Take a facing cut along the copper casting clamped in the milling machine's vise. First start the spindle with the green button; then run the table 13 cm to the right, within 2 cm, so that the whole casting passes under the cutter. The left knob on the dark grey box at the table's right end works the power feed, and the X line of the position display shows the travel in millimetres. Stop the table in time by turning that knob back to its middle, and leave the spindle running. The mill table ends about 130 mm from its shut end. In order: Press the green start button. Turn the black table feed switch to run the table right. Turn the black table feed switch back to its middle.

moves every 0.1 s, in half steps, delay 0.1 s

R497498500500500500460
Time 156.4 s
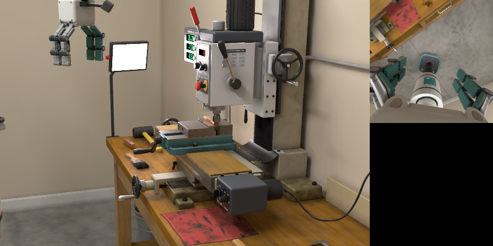C513 R432537565500600500456500410120e320448600

R505502504500500497460
R515508510500498494460
R534520525499494492460
R557532539499490486460
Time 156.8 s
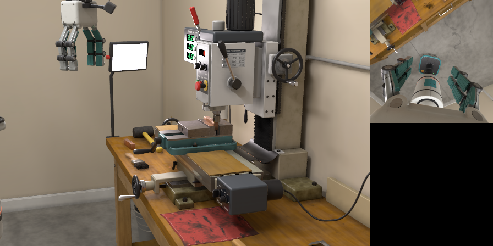C513 R437540568504600499458501409079e322448600

R571538546500488482460
R574542549500488479460
R573542553498488477460
R572540557498488477460
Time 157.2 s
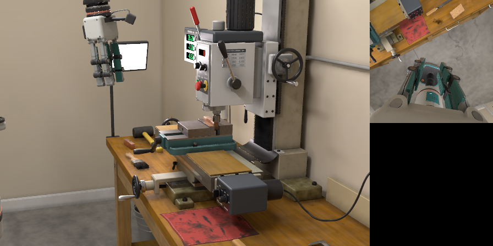C513 R454550579518598499467505406040e331448598

R570536563500488476460
R567536566500486476500
R563534571500486476500
R562532575500486476500
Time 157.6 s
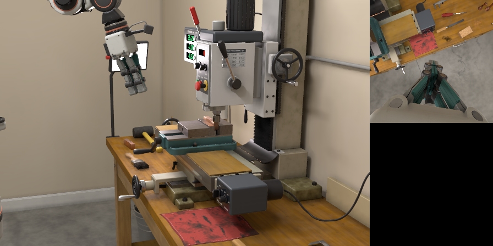C513 R470559594535594501478509403000e341449598

R556530578500486476500
R551528582501486474500
R547526586500484473500
R543522591500484473500
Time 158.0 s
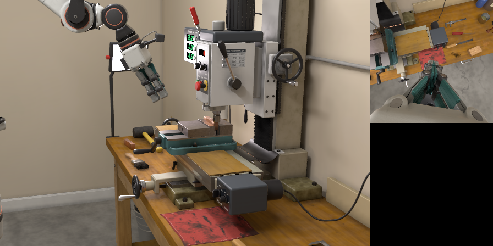C513 R484568615553584505492511401000e351451601

R538518594500484473500
R531516596500484473500
R522514599500484473500
R515510601500484473500
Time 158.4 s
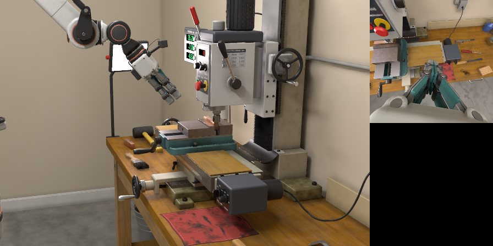C513 R490572634567574511505510401000e360454607

R510506604500484473500
R504502605499482470500
R494498604499482470500
R487496603500482473500
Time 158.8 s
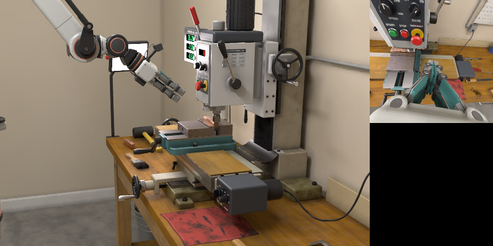C513 R492573661580556520521506402000e367457615

R484494603500482473500
R488492599500484473500
R504492583500488479500
R528494556499492489500
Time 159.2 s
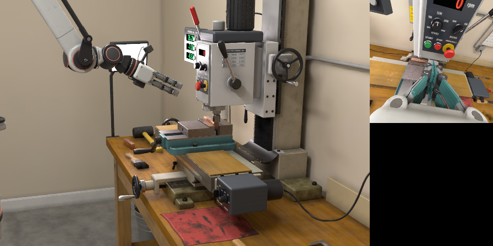C513 R492572681586542528531500405000e372462625

R535496530500496494500
R526496512
R512494505
hold
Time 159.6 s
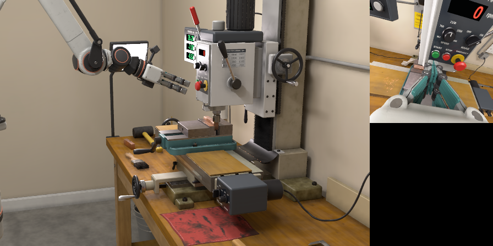C513 R497572684587541529532500405000e375465627

hold
hold
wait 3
R494494498
hold
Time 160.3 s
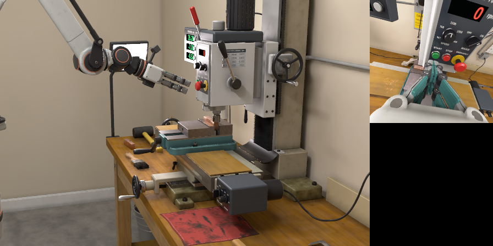C513 R497572684587541529532500405000e375464627

hold
hold
R498496499
R501494498
R503494500500498500500
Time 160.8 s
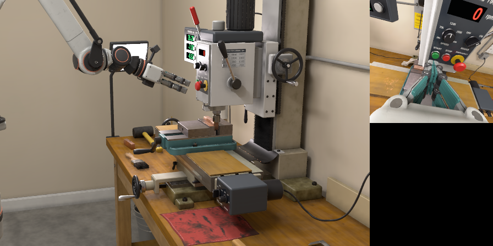C513 R497572684587541529532500405000e375464627

R504496501
R507496501
R507494501
R506494500
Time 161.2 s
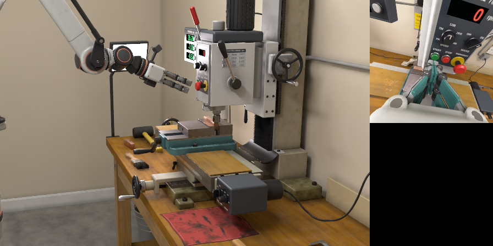C513 R499571684586541530533500406000e376465627

R504494501
R504496501
R504496501
R504496501
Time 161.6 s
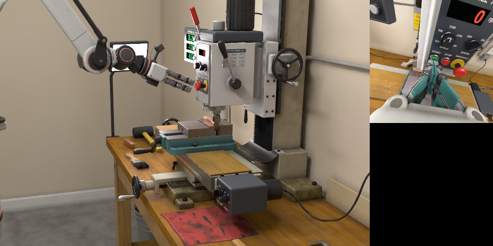C513 R501571685586541530533500406000e377465627

R503496500
R502496501
R502496501
R502496501
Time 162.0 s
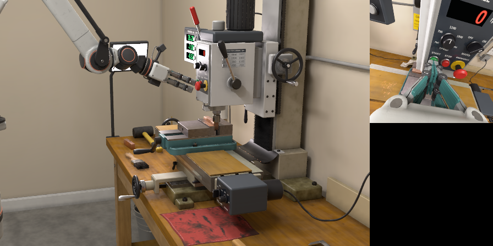C513 R503571685586541530533500406000e377466627

R503496500
R504496501
R504496501
R504496501
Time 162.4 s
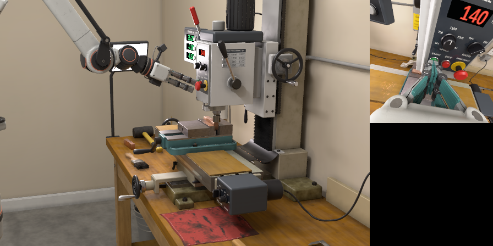C513 R503571686586541530533500406000e378466627

R498496499
hold
hold
R498496499
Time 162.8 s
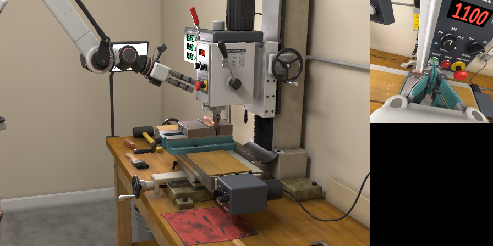C513 R503571686586541530533500406000e378466627

hold
hold
hold
R485496492
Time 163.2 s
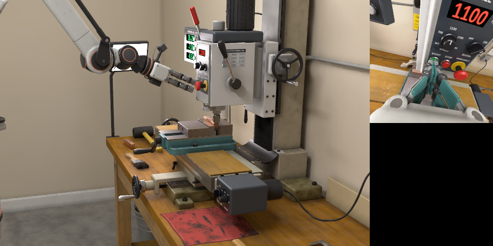C513 R503571686586541530533500406000e378466627

R469498484
R447500467
R428502448
R434510429500500503500
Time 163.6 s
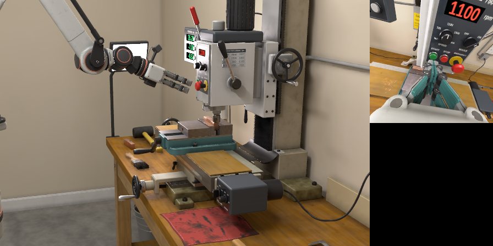C513 R493572679586541530533500406000e373462624

R453522414499500504528
R480530408499500504500
R499534404499500504500
R509536404498500506500
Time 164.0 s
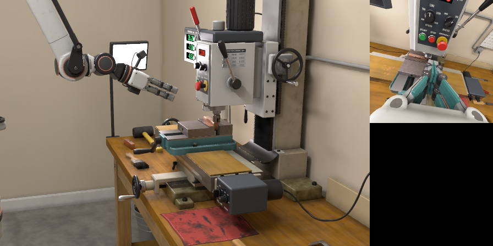C513 R487577661585543530533500406010e375462617

R512536404498502506500
R512536404499502504500
R513536403499500504500
R515536404498500506500
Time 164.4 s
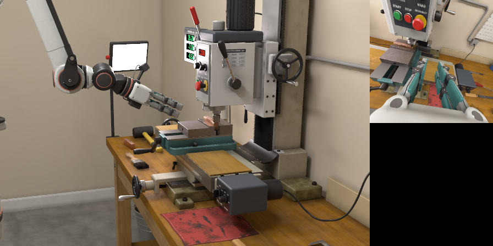C513 R490586640584546530533501406028e384466609

R513536406498502506500
R513536406498502506500
R513536406
R515536404496502505500
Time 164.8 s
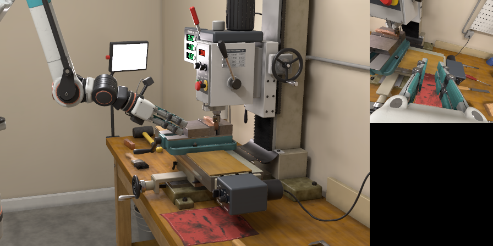C513 R494595619582549529533501406028e392472598

R519538408498502506500
R531542421499500504500
R545546436
R548542457
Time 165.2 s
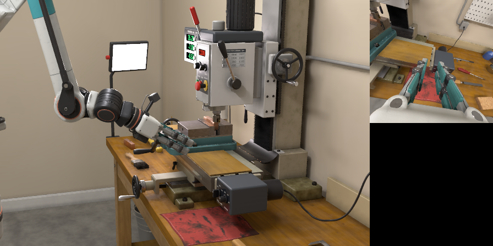C513 R500605600581552529533501406028e401480588

R544532477499502502500
R529520491
R517510496
R505502497
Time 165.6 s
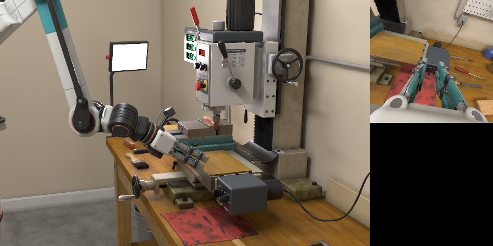C513 R509612595580553528532500405028e406486586

hold
hold
hold
hold
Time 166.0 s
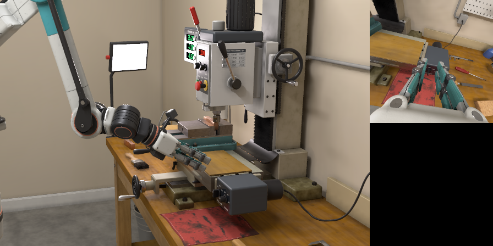C513 R510613595580553528532500405028e406487586

R498498499
R498506499e503512500
R497520500e503526500
R497534500e503540500
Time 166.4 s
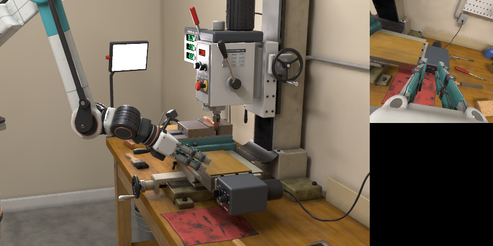C513 R510614595580553527532500405028e407489586

R497544500e506548500
R496534499e503540500
R497528497e498536499
R497534497e500542497
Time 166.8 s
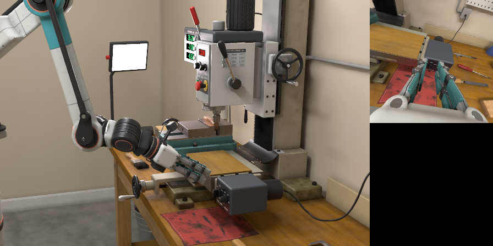C513 R510623595581553527532500405028e407498586

R497538500e503544500
R497534500e502540501
R497532500e501538498
R498528499e500536500
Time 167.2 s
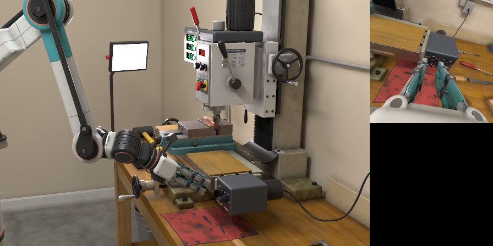C513 R510632595580553527532500405028e408507586

R498530499e500538500
R496532499e498540499
R496524499e494532500
R498508499e496518499
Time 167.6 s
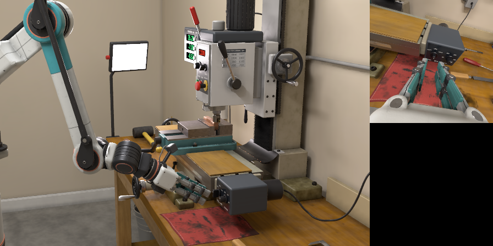C513 R510640595580553528532500405028e407514586

hold
R497498500
hold
hold
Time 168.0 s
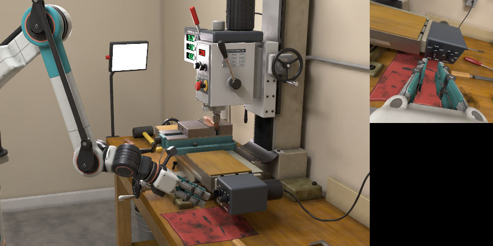C513 R510640595580553528532500405028e406515586

hold
hold
hold
hold
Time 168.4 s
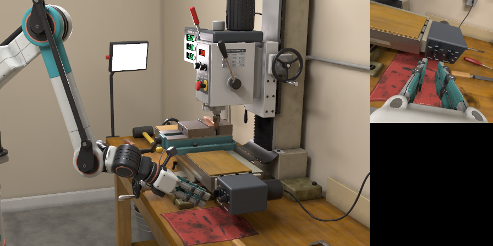C513 R510641595580553527532500405028e406515586

hold
hold
hold
hold
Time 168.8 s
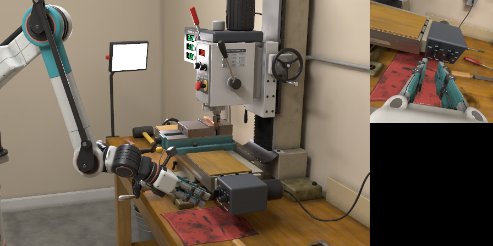C513 R510641595580553527532500405028e406515586

hold
hold
hold
hold
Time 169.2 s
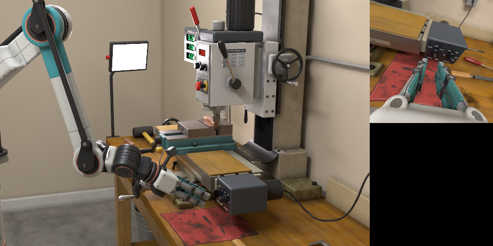C513 R510641595580553527532500405028e406515586

hold
R507496501
R519494503499498502500
R524494505
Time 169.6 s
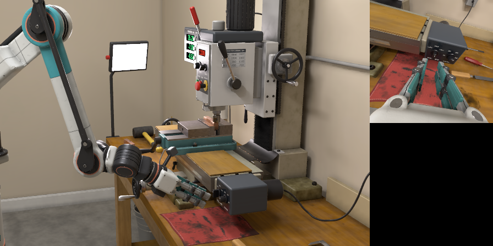C513 R512640596580553528532500405028e406515586

R525496508
R519496509
R512496505501500498472
R504496501503500500500
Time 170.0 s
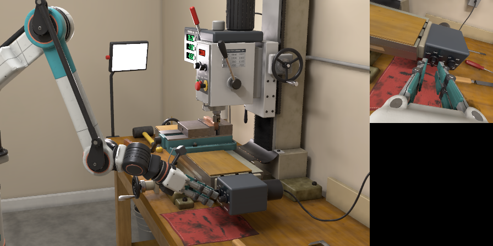C513 R517640597580553528533500406028e407516588

R500496500507500501500
R498496499517500504500
R497496500525500508500
R499496502530500511500
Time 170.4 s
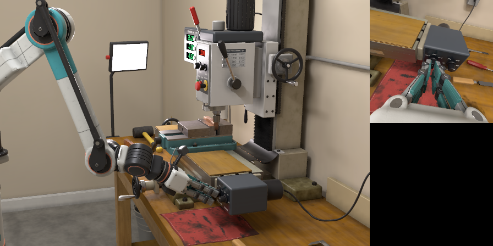C513 R517640597579553532532510406008e408517585

R499496502535500512500
R499496502535500512500
R499496502535500512500
R499496502535500512500
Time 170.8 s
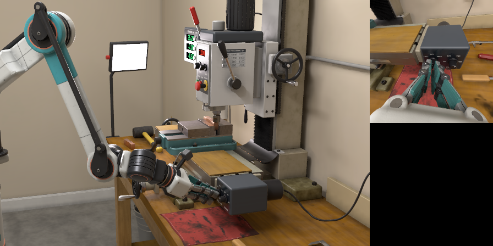C513 R517640597574549546531537412008e409520581

R499496502535500512500
R499496502535500512500
R499496502534500513500
R499496502532500512500
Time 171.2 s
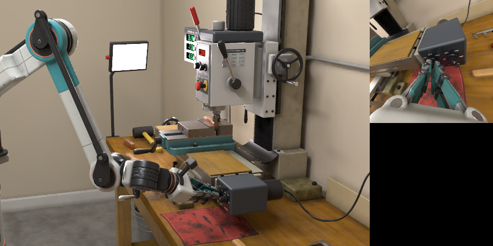C513 R517640597569542559526561426008e412525576

R499496502529500509520
R499496502522500508500
R498496499513500506500
hold
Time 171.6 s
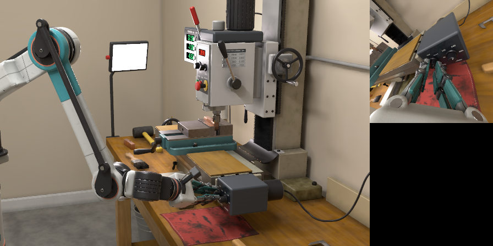C513 R518640598566534566521577440028e413529573

R495498496
R487496494498500499500
R476496487
R463496476
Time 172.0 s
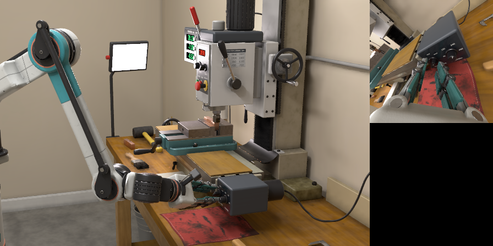C513 R516640597566534566521577440028e413529572

R459498462
R484498439
R516498421500500500500
R530498417
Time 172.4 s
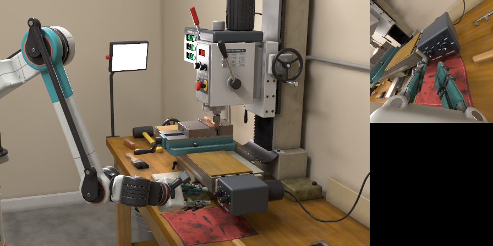C513 R511640586567534566521577439028e411530565

R530496423
R527496433
R520496446
R513496464
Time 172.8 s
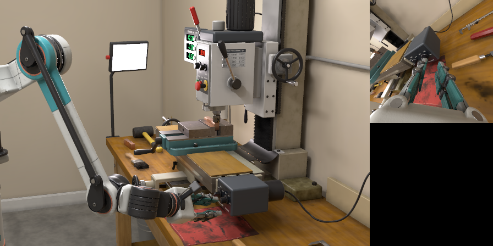C513 R518640569566534567521577440028e410534558

R507496480
R502496491
hold
hold
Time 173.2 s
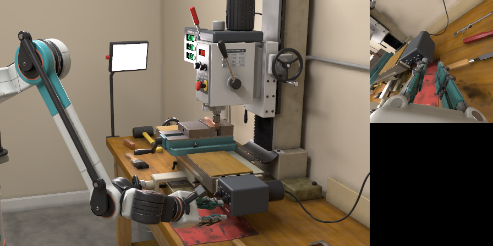C513 R520640565566534566521577439028e410535557

hold
hold
hold
hold
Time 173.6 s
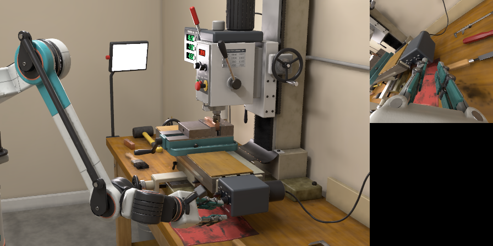C513 R520640565567534566521577439028e410535557

R499498502
hold
R497496500
hold
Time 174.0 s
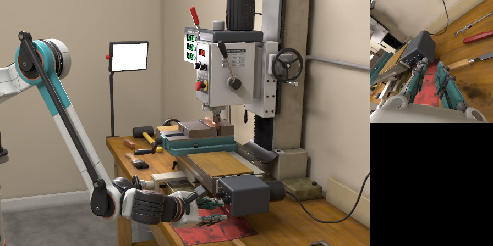C513 R520640566567534566521577439028e410535557

hold
hold
hold
hold
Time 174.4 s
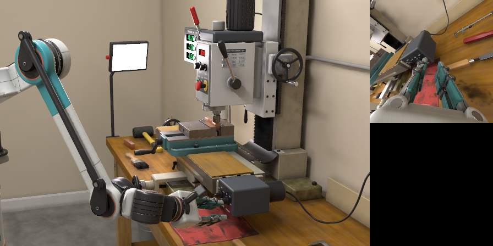C513 R520640566567534566521577439028e410535557

hold
hold
hold
hold
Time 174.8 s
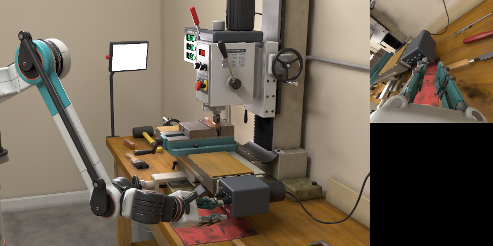C513 R520640566567534566521577439028e410535557

hold
hold
hold
hold
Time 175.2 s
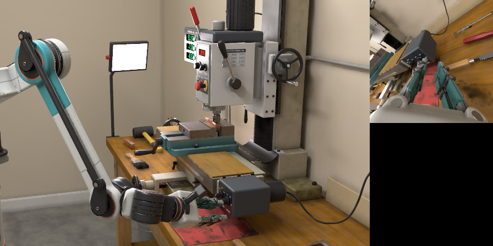C513 R520640566567534566521577439028e410535557

hold
hold
hold
hold
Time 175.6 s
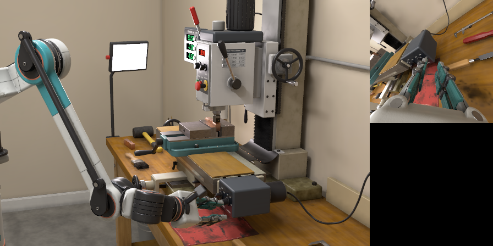C513 R520640566567534566521577439028e410535557

hold
hold
hold
hold
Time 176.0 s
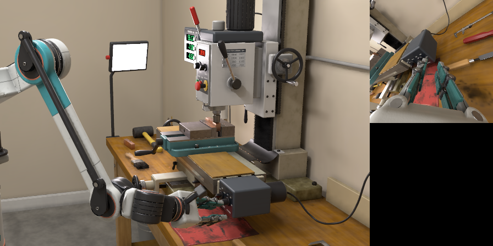C513 R520640566567534566521577439028e410535557

hold
hold
hold
hold
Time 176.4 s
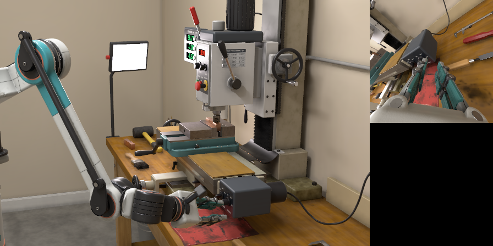C513 R520640566567534566521577439028e410535557

hold
hold
hold
hold
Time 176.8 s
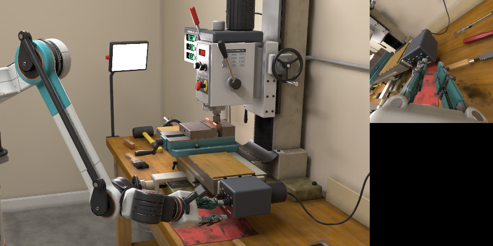C513 R520640566567534566521577439028e410535557

hold
hold
hold
hold
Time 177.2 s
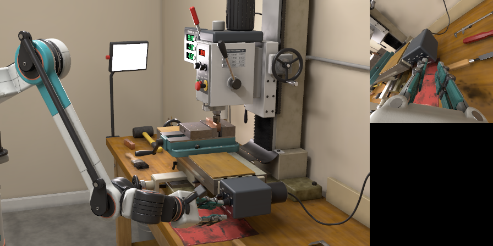C513 R520640566567534566521577439028e410535557

hold
hold
hold
hold
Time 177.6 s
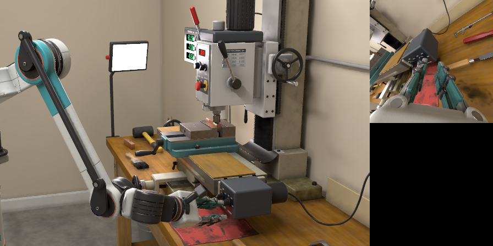C513 R520640566567534566521577439028e410535557

hold
hold
hold
hold
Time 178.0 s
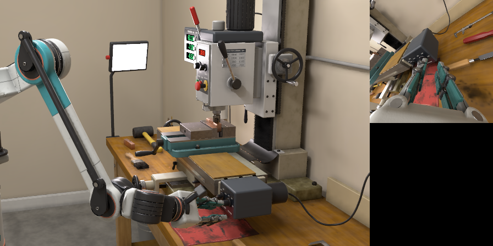C513 R520640566567534566521577439028e410535557

hold
hold
hold
hold
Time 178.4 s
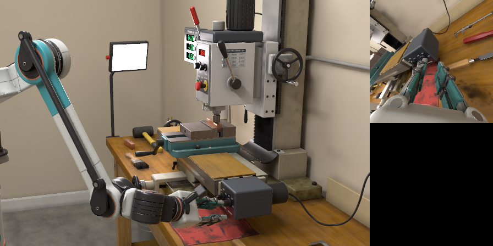C513 R520640566567534566521577439028e410535557

hold
hold
hold
hold
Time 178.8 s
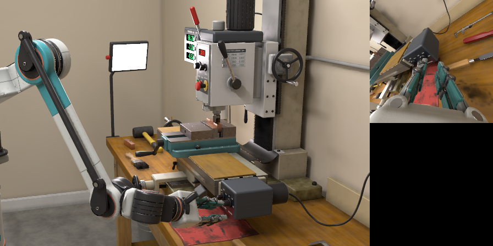C513 R520640566567534566521577439028e410535557

hold
hold
hold
hold
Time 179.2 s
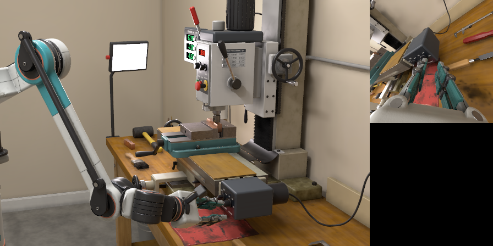C513 R520640566567534566521577439028e410535557

hold
hold
hold
hold
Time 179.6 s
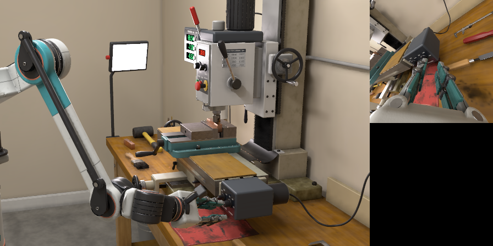C513 R520640566567534566521577439028e410535557

hold
hold
hold
hold
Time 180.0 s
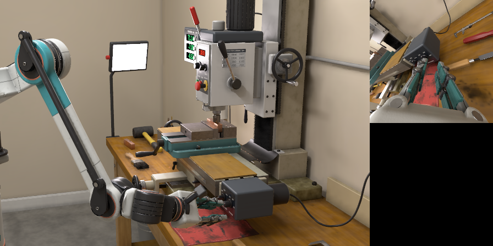C513 R520640566567534566521577439028e410535557

hold
hold
hold
hold
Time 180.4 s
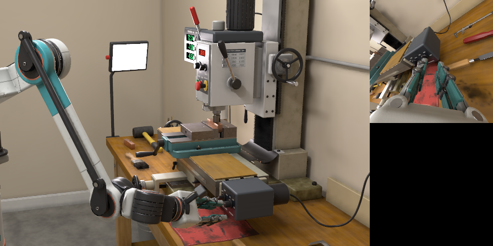C513 R520640566567534566521577439028e410535557

hold
hold
hold
hold
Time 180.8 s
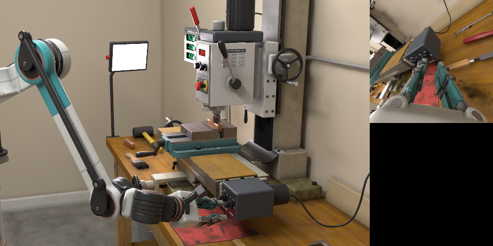C513 R520640566567534566521577439028e410535557

hold
hold
hold
hold
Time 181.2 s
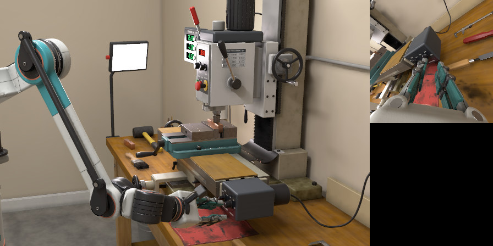C513 R520640566567534566521577439028e410535557

hold
hold
hold
hold
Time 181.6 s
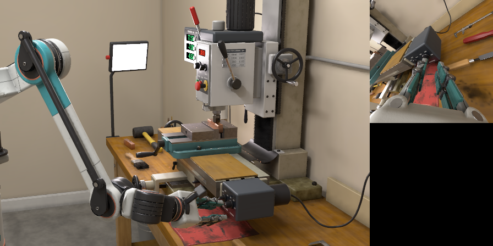C513 R520640566567534566521577439028e410535557

hold
hold
hold
hold
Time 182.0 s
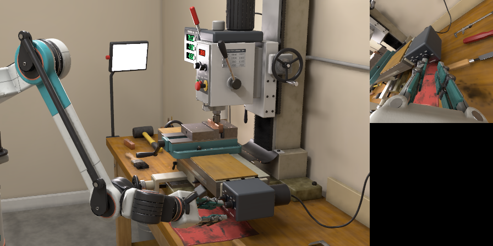C513 R520640566567534566521577439028e410535557

hold
hold
hold
hold
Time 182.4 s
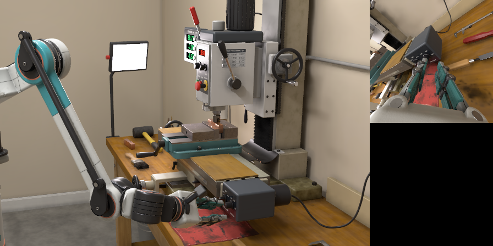C513 R520640566567534566521577439028e410535557

hold
hold
hold
hold
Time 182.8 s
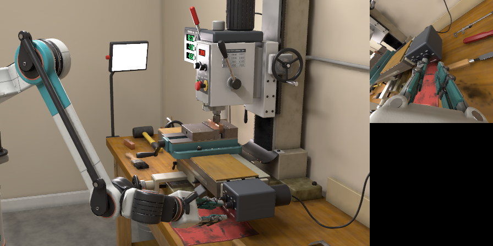C513 R520640566567534566521577439028e410535557

hold
hold
hold
hold
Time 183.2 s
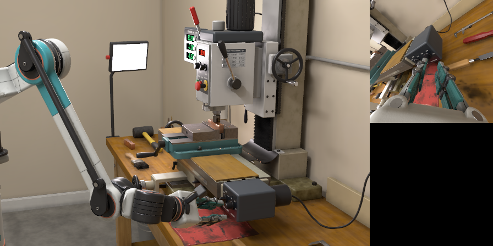C513 R520640566567534566521577439028e410535557

hold
hold
hold
hold
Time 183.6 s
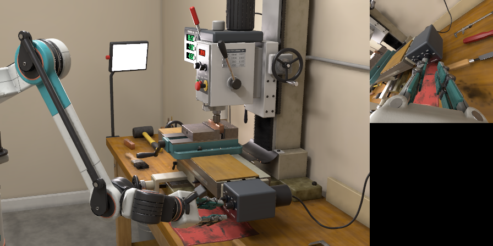C513 R520640566567534566521577439028e410535557

hold
hold
hold
hold
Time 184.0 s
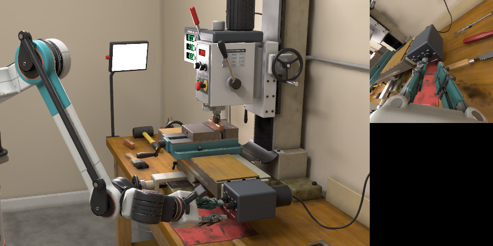C513 R520640566567534566521577439028e410535557

hold
hold
hold
hold
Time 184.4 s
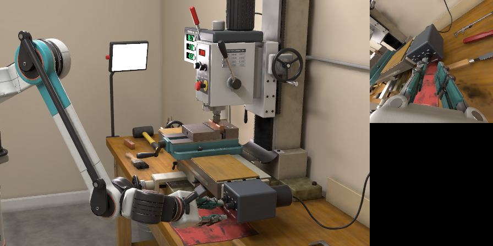C513 R520640566567534566521577439028e410535557

hold
hold
hold
hold
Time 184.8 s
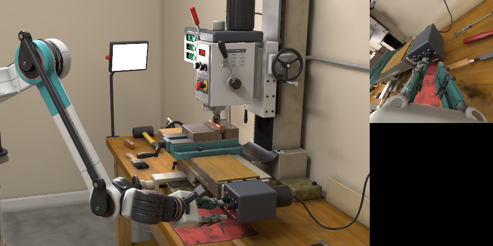C513 R520640566567534566521577439028e410535557

hold
hold
hold
hold
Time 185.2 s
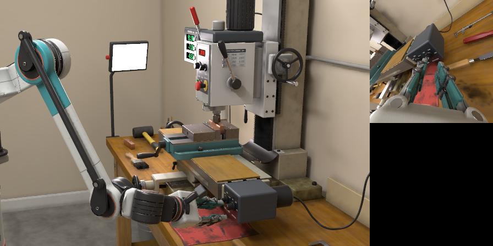C513 R520640566567534566521577439028e410535557

hold
hold
hold
hold
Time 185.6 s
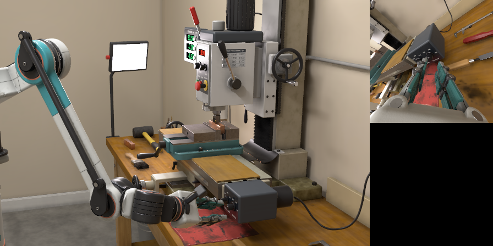C513 R520640566567534566521577439028e410535557

hold
hold
hold
hold
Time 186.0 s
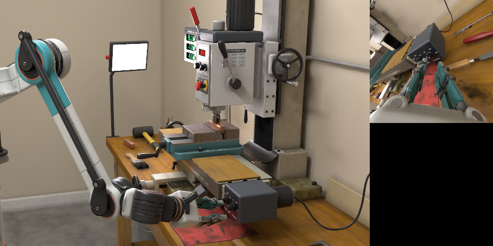C513 R520640566567534566521577439028e410535557

hold
hold
hold
hold
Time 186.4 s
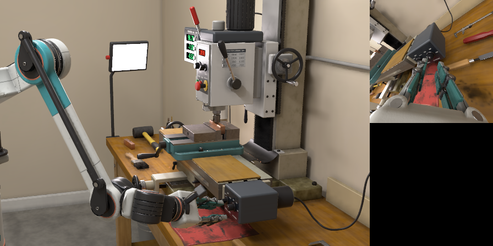C513 R520640566567534566521577439028e410535557

hold
hold
hold
hold
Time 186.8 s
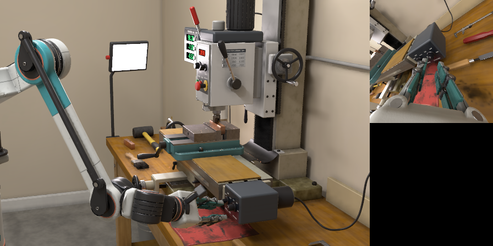C513 R520640566567534566521577439028e410535557

hold
hold
hold
hold
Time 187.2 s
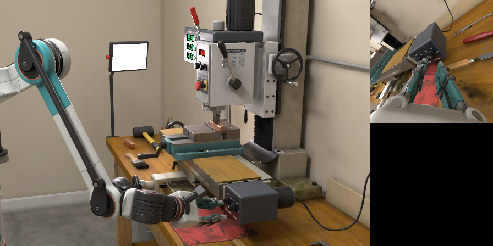C513 R520640566567534566521577439028e410535557

hold
hold
hold
hold
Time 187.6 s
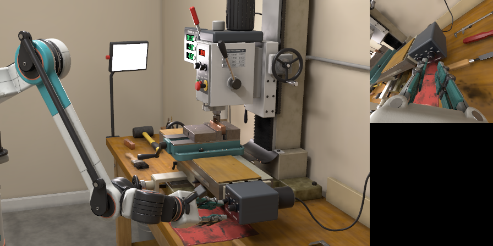C513 R520640566567534566521577439028e410535557

hold
hold
hold
hold
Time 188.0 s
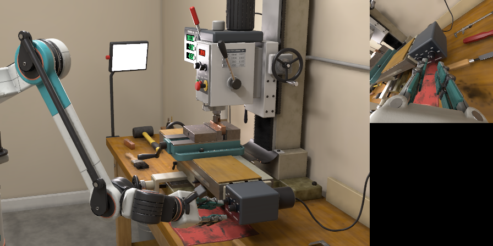C513 R520640566567534566521577439028e410535557

hold
hold
hold
hold
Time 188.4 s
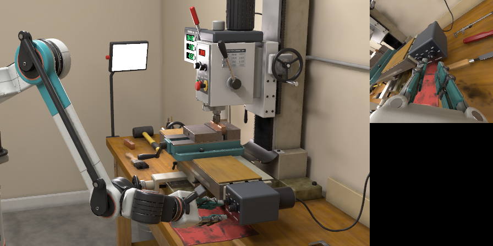C513 R520640566567534566521577439028e410535557

hold
hold
hold
hold
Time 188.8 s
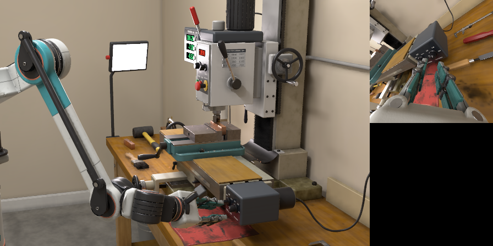C513 R520640566567534566521577439028e410535557

hold
hold
hold
hold
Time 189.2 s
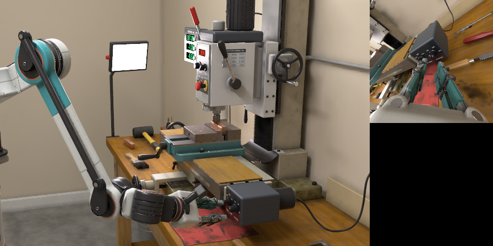C513 R520640566567534566521577439028e410535557

hold
hold
hold
hold
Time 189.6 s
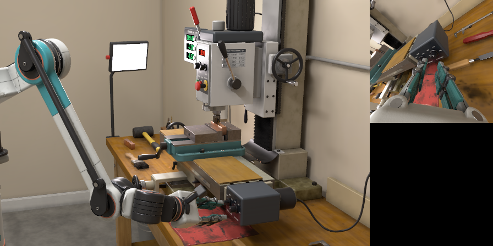C513 R520640566567534566521577439028e410535557

hold
hold
hold
hold
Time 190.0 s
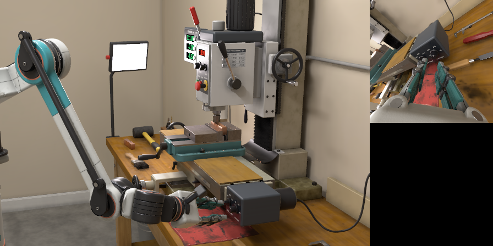C513 R520640566567534566521577439028e410535557

hold
hold
hold
hold
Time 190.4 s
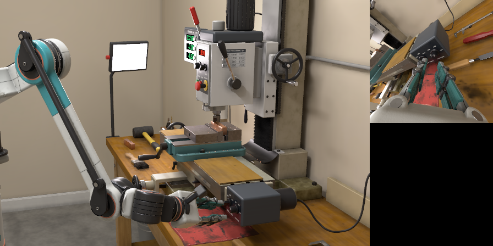C513 R520640566567534566521577439028e410535557

hold
hold
hold
hold
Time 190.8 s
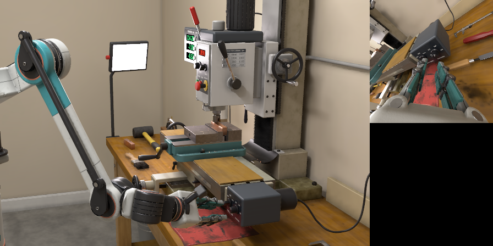C513 R520640566567534566521577439028e410535557

hold
hold
hold
hold
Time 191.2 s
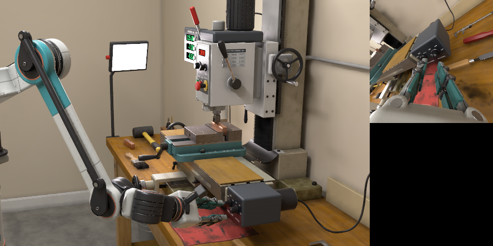C513 R520640566567534566521577439028e410535557

hold
hold
hold
hold
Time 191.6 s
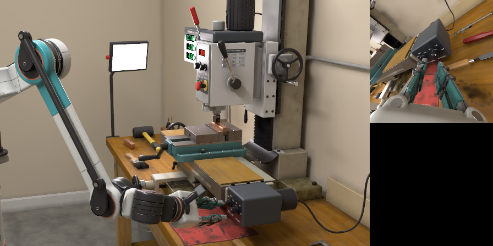C513 R520640566567534566521577439028e410535557

hold
hold
hold
hold
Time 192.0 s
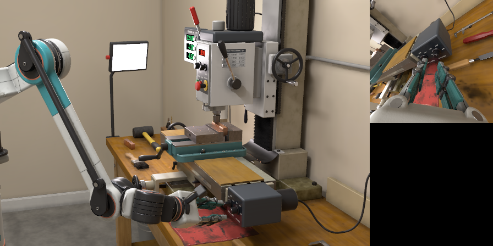C513 R520640566567534566521577439028e410535557

hold
hold
hold
hold
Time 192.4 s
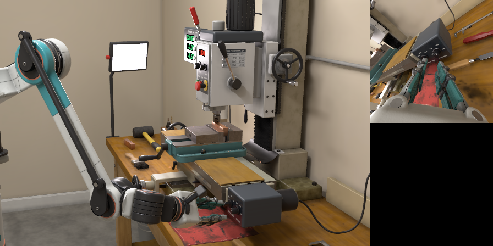C513 R520640566567534566521577439028e410535557

hold
hold
hold
hold
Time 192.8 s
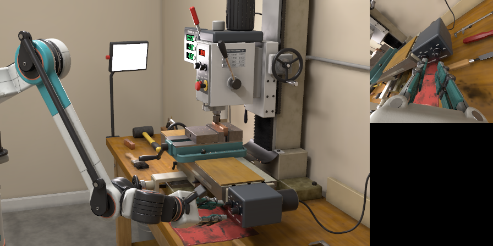C513 R520640566567534566521577439028e410535557

hold
hold
hold
hold
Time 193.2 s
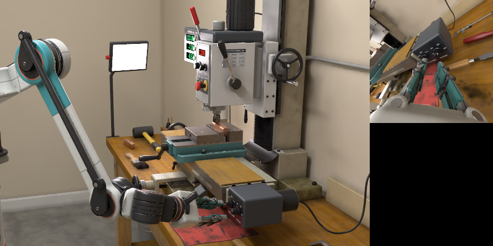C513 R520640566567534566521577439028e410535557

hold
hold
hold
hold
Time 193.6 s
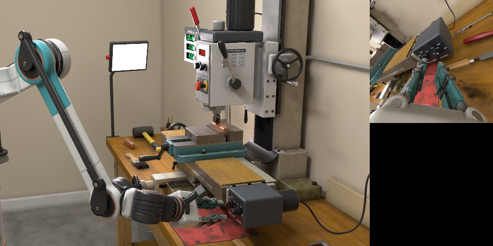C513 R520640566567534566521577439028e410535557

hold
hold
hold
hold
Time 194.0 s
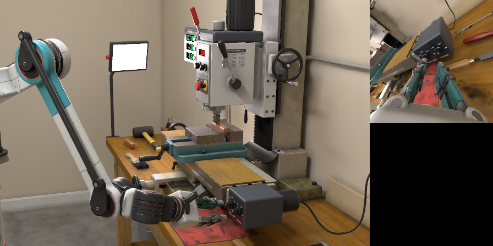C513 R520640566567534566521577439028e410535557

hold
hold
hold
hold
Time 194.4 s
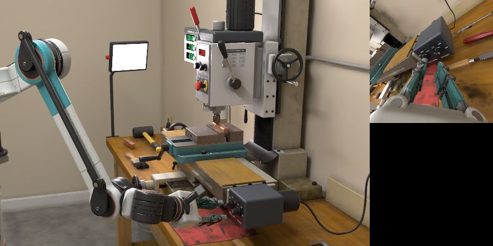C513 R520640566567534566521577439028e410535557

hold
hold
hold
hold
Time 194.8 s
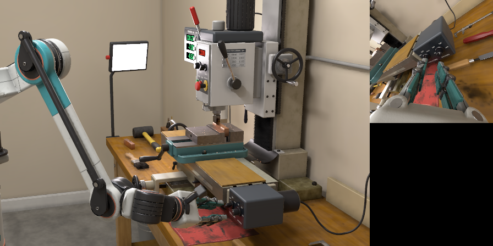C513 R520640566567534566521577439028e410535557

hold
hold
hold
hold
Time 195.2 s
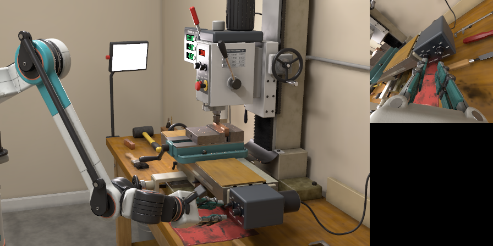C513 R520640566567534566521577439028e410535557

hold
hold
hold
hold
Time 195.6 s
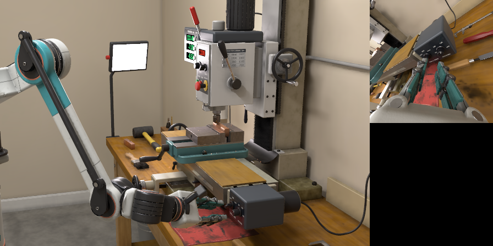C513 R520640566567534566521577439028e410535557

hold
hold
hold
hold
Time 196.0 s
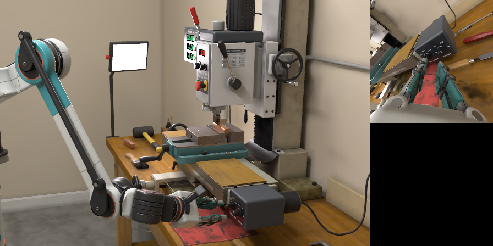C513 R520640566567534566521577439028e410535557

hold
hold
hold
hold
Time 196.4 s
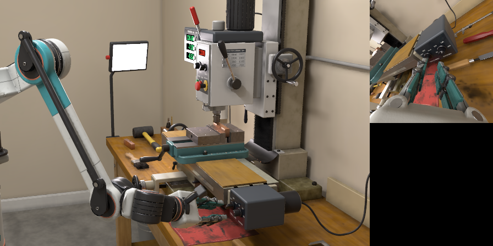C513 R520640566567534566521577439028e410535557

hold
hold
hold
hold
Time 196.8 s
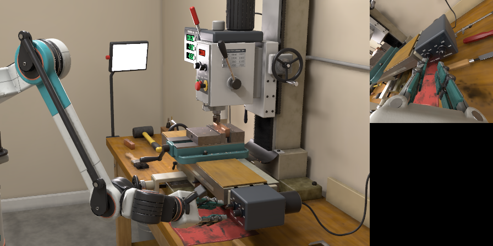C513 R520640566567534566521577439028e410535557

hold
hold
hold
hold
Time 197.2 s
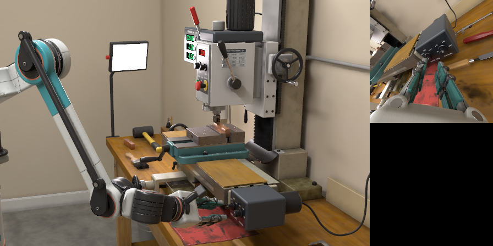C513 R520640566567534566521577439028e410535557

hold
hold
hold
hold
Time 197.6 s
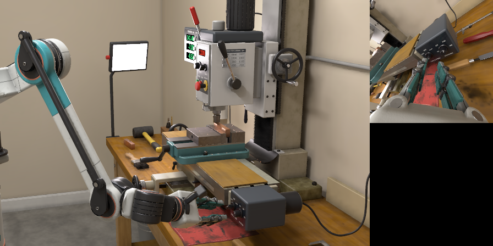C513 R520640566567534566521577439028e410535557

hold
hold
hold
hold
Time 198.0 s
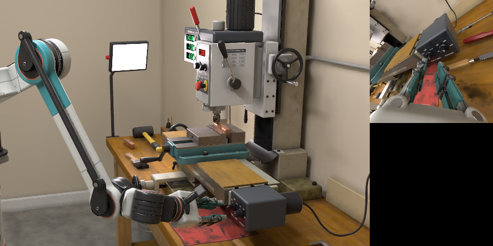C513 R520640566567534566521577439028e410535557

hold
hold
hold
hold
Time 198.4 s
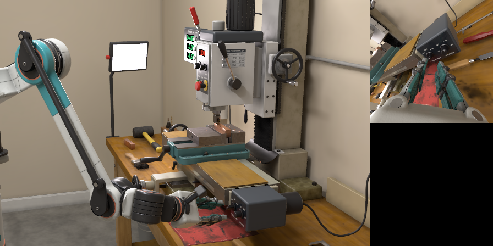C513 R520640566567534566521577439028e410535557

hold
hold
hold
hold
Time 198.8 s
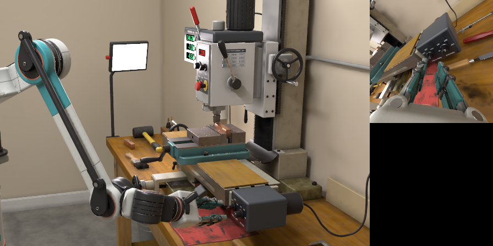C513 R520640566567534566521577439028e410535557

hold
hold
hold
hold
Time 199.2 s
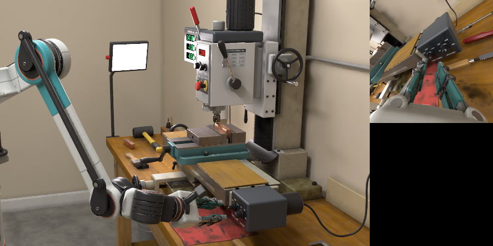C513 R520640566567534566521577439028e410535557

hold
hold
hold
hold
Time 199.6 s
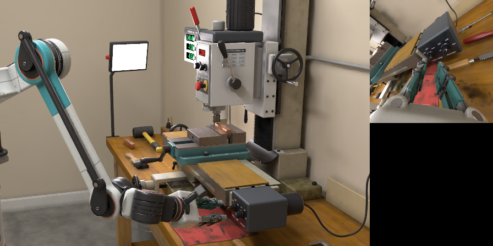C513 R520640566567534566521577439028e410535557

hold
hold
hold
hold
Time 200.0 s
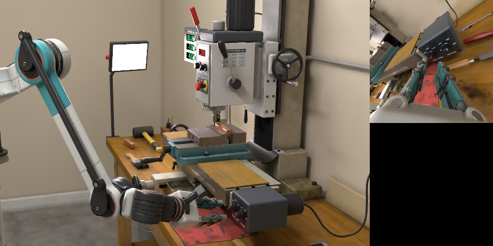C513 R520640566567534566521577439028e410535557

hold
hold
hold
hold
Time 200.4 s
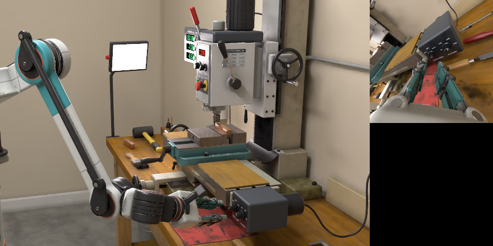C513 R520640566567534566521577439028e410535557

hold
hold
hold
hold
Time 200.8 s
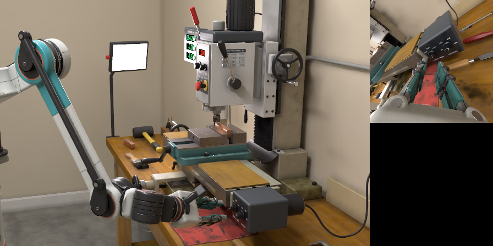C513 R520640566567534566521577439028e410535557

hold
hold
hold
hold
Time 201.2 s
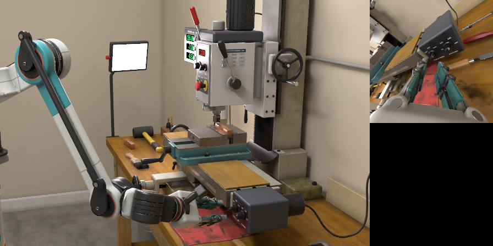C513 R520640566567534566521577439028e410535557

hold
R506498505
R516498509500502500500
R523498510
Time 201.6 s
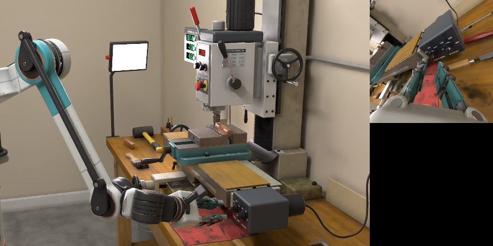C513 R521640566567534566521577439028e411536558

R525496508
R520496507
R513498506498500499472
R506498502497500497500
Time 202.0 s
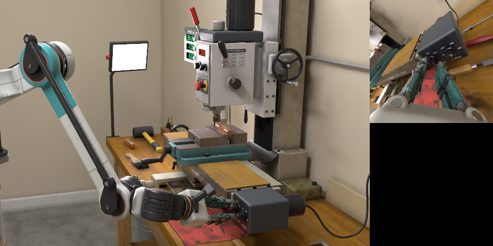C513 R527640568567534566520577439028e412537559

R501496498494500498500
R500496497486500495500
R498496499477500490500
R498498499470500489500
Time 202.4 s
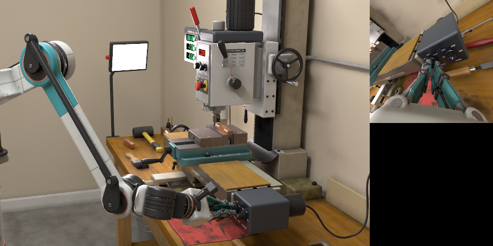C513 R527640568568538563523570433008e412535561

R498498499465500488500
R498498499464500487500
R500498500464500487500
R500498500465500488500
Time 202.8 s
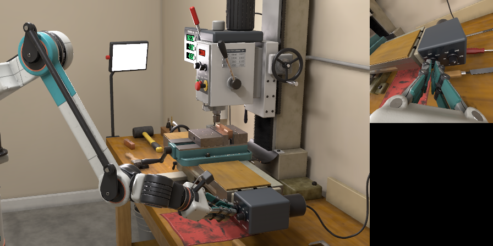C513 R528640568572547551528548417008e410528565

R500498500466500487500
R500498500465498488500
R500498500465498488500
R499496502468498488500
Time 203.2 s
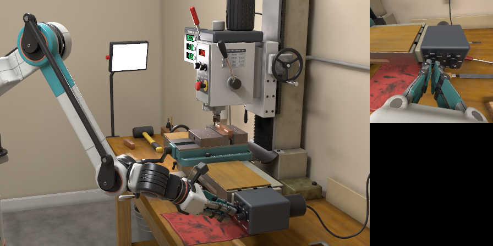C513 R528640567577552538531521407008e409524569

R499496502471498491520
R499496502478498492500
R499496502487498494500
R500496497494500498500
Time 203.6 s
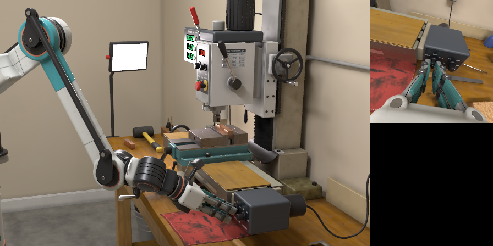C513 R528640568581553527532500405028e408522572

R497498497
hold
R497496500
hold
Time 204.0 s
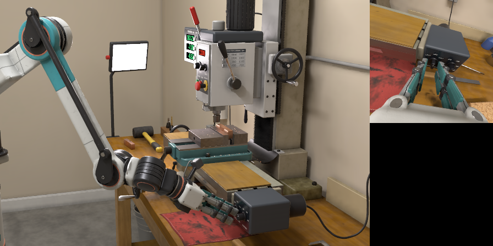C513 R528640567581553527532499405028e408522572

hold
hold
R487496497
R474496490
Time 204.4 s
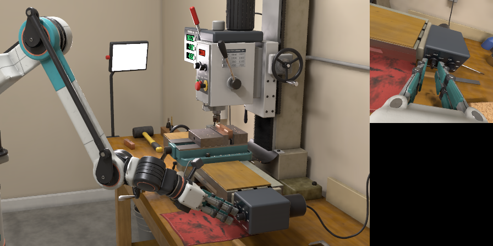C513 R528640567580553527532499405028e408522572

R455492485
R442486478500500500540
R437472477500500500540
R441460480500500500540
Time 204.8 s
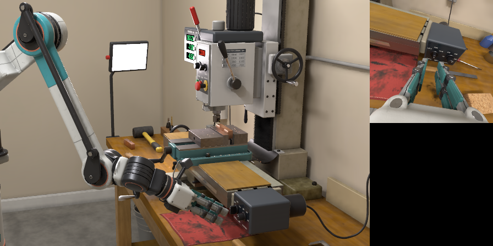C513 R517639564581553527532499405028e403516569

R446458482500500500540
R457462486500500500540
R472474489500500500540
R482484493500500500535
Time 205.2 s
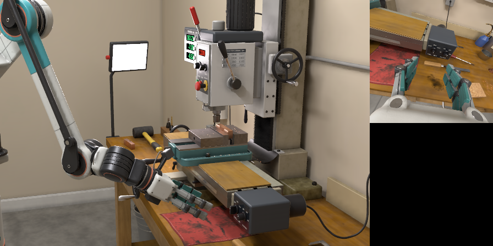C513 R507630560581553527532499405096e395508569

R490490496
hold
hold
hold
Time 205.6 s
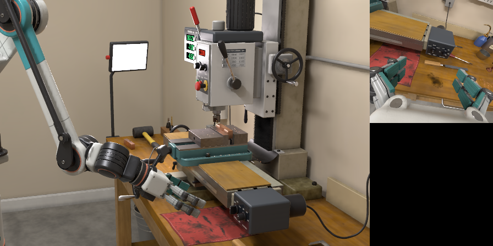C513 R505629560581553527532499405120e394507569

hold
hold
hold
hold
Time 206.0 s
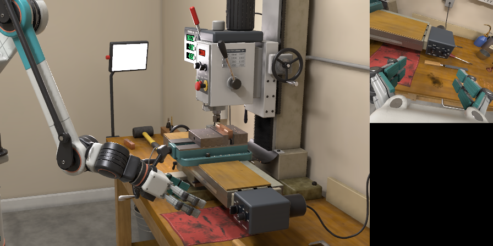C513 R505629560581553527532499405120e394507569

hold
hold
hold
hold
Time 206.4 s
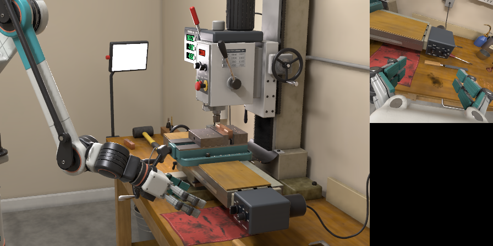C513 R505629560581553527532499405120e395507569

hold
hold
hold
hold
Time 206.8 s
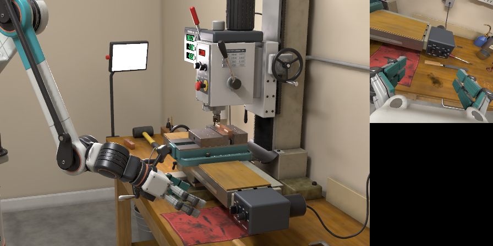C513 R505629560581553527532499405120e395507569

hold
hold
hold
hold
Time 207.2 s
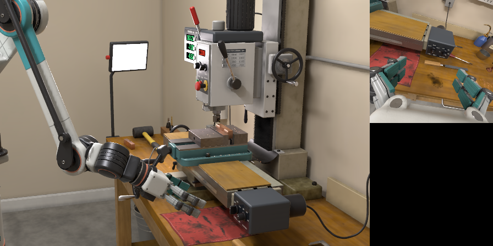C513 R505629560581553527532499405120e394507569

hold
hold
hold
hold
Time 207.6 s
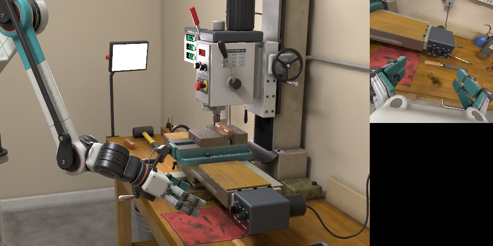C513 R505629560581553527532499405120e394507569

hold
hold
hold
hold
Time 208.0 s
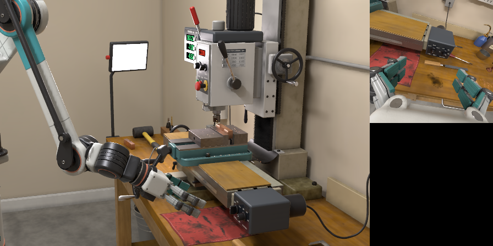C513 R505629560581553527532499405120e394507569

hold
hold
hold
hold
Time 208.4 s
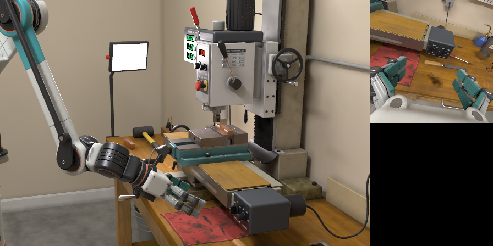C513 R505629560581553527532499405120e394507569

hold
hold
hold
hold
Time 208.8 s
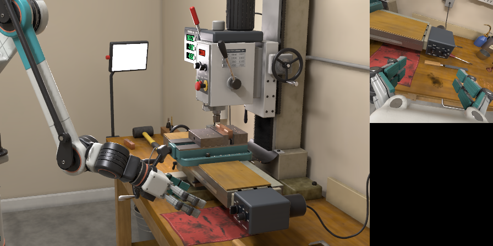C513 R505629560581553527532499405120e394507569

hold
hold
hold
hold
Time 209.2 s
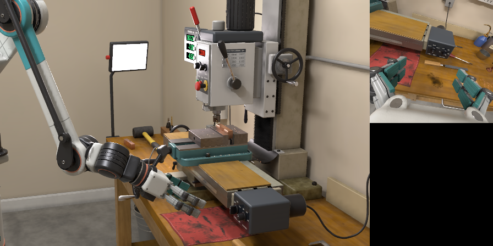C513 R505629560581553527532499405120e394507569

hold
hold
hold
hold
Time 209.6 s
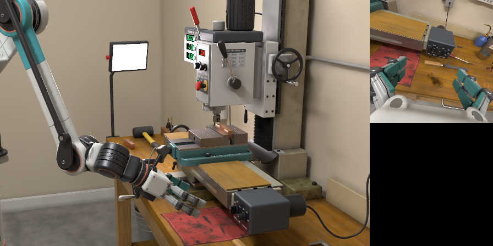C513 R505629560581553527532499405120e394507569

hold
hold
hold
hold
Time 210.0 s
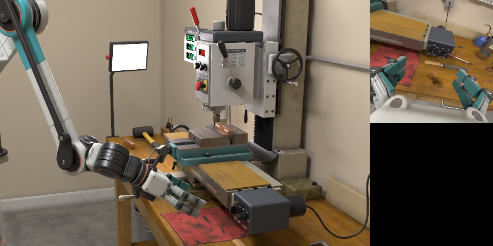C513 R505629560581553527532499405120e394507569

hold
hold
hold
hold
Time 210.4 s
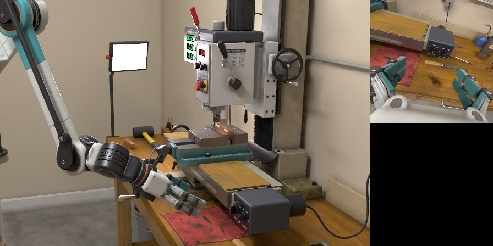C513 R505629560581553527532499405120e394507569

hold
hold
hold
hold
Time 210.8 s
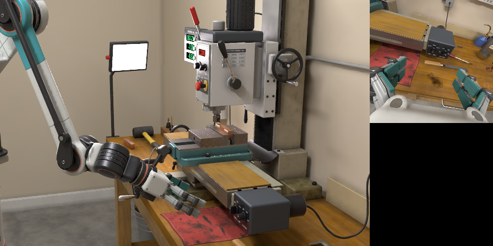C513 R505629560581553527532499405120e394507569

hold
hold
hold
hold
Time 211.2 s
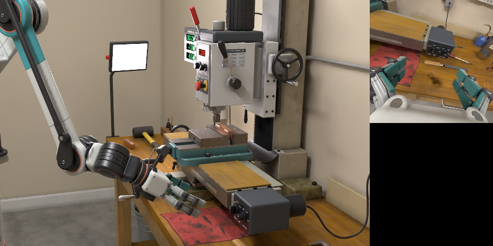C513 R505629560581553527532499405120e394507569

hold
hold
hold
hold
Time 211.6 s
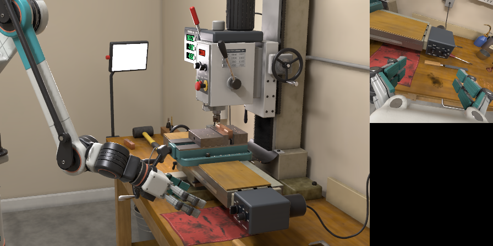C513 R505629560581553527532499405120e394507569

hold
hold
hold
hold
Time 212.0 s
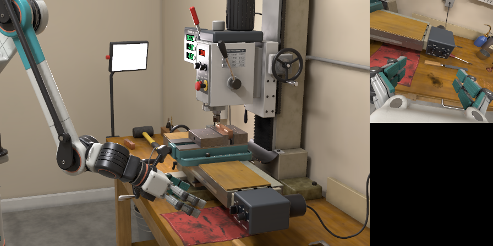C513 R505629560581553527532499405120e394507569

done
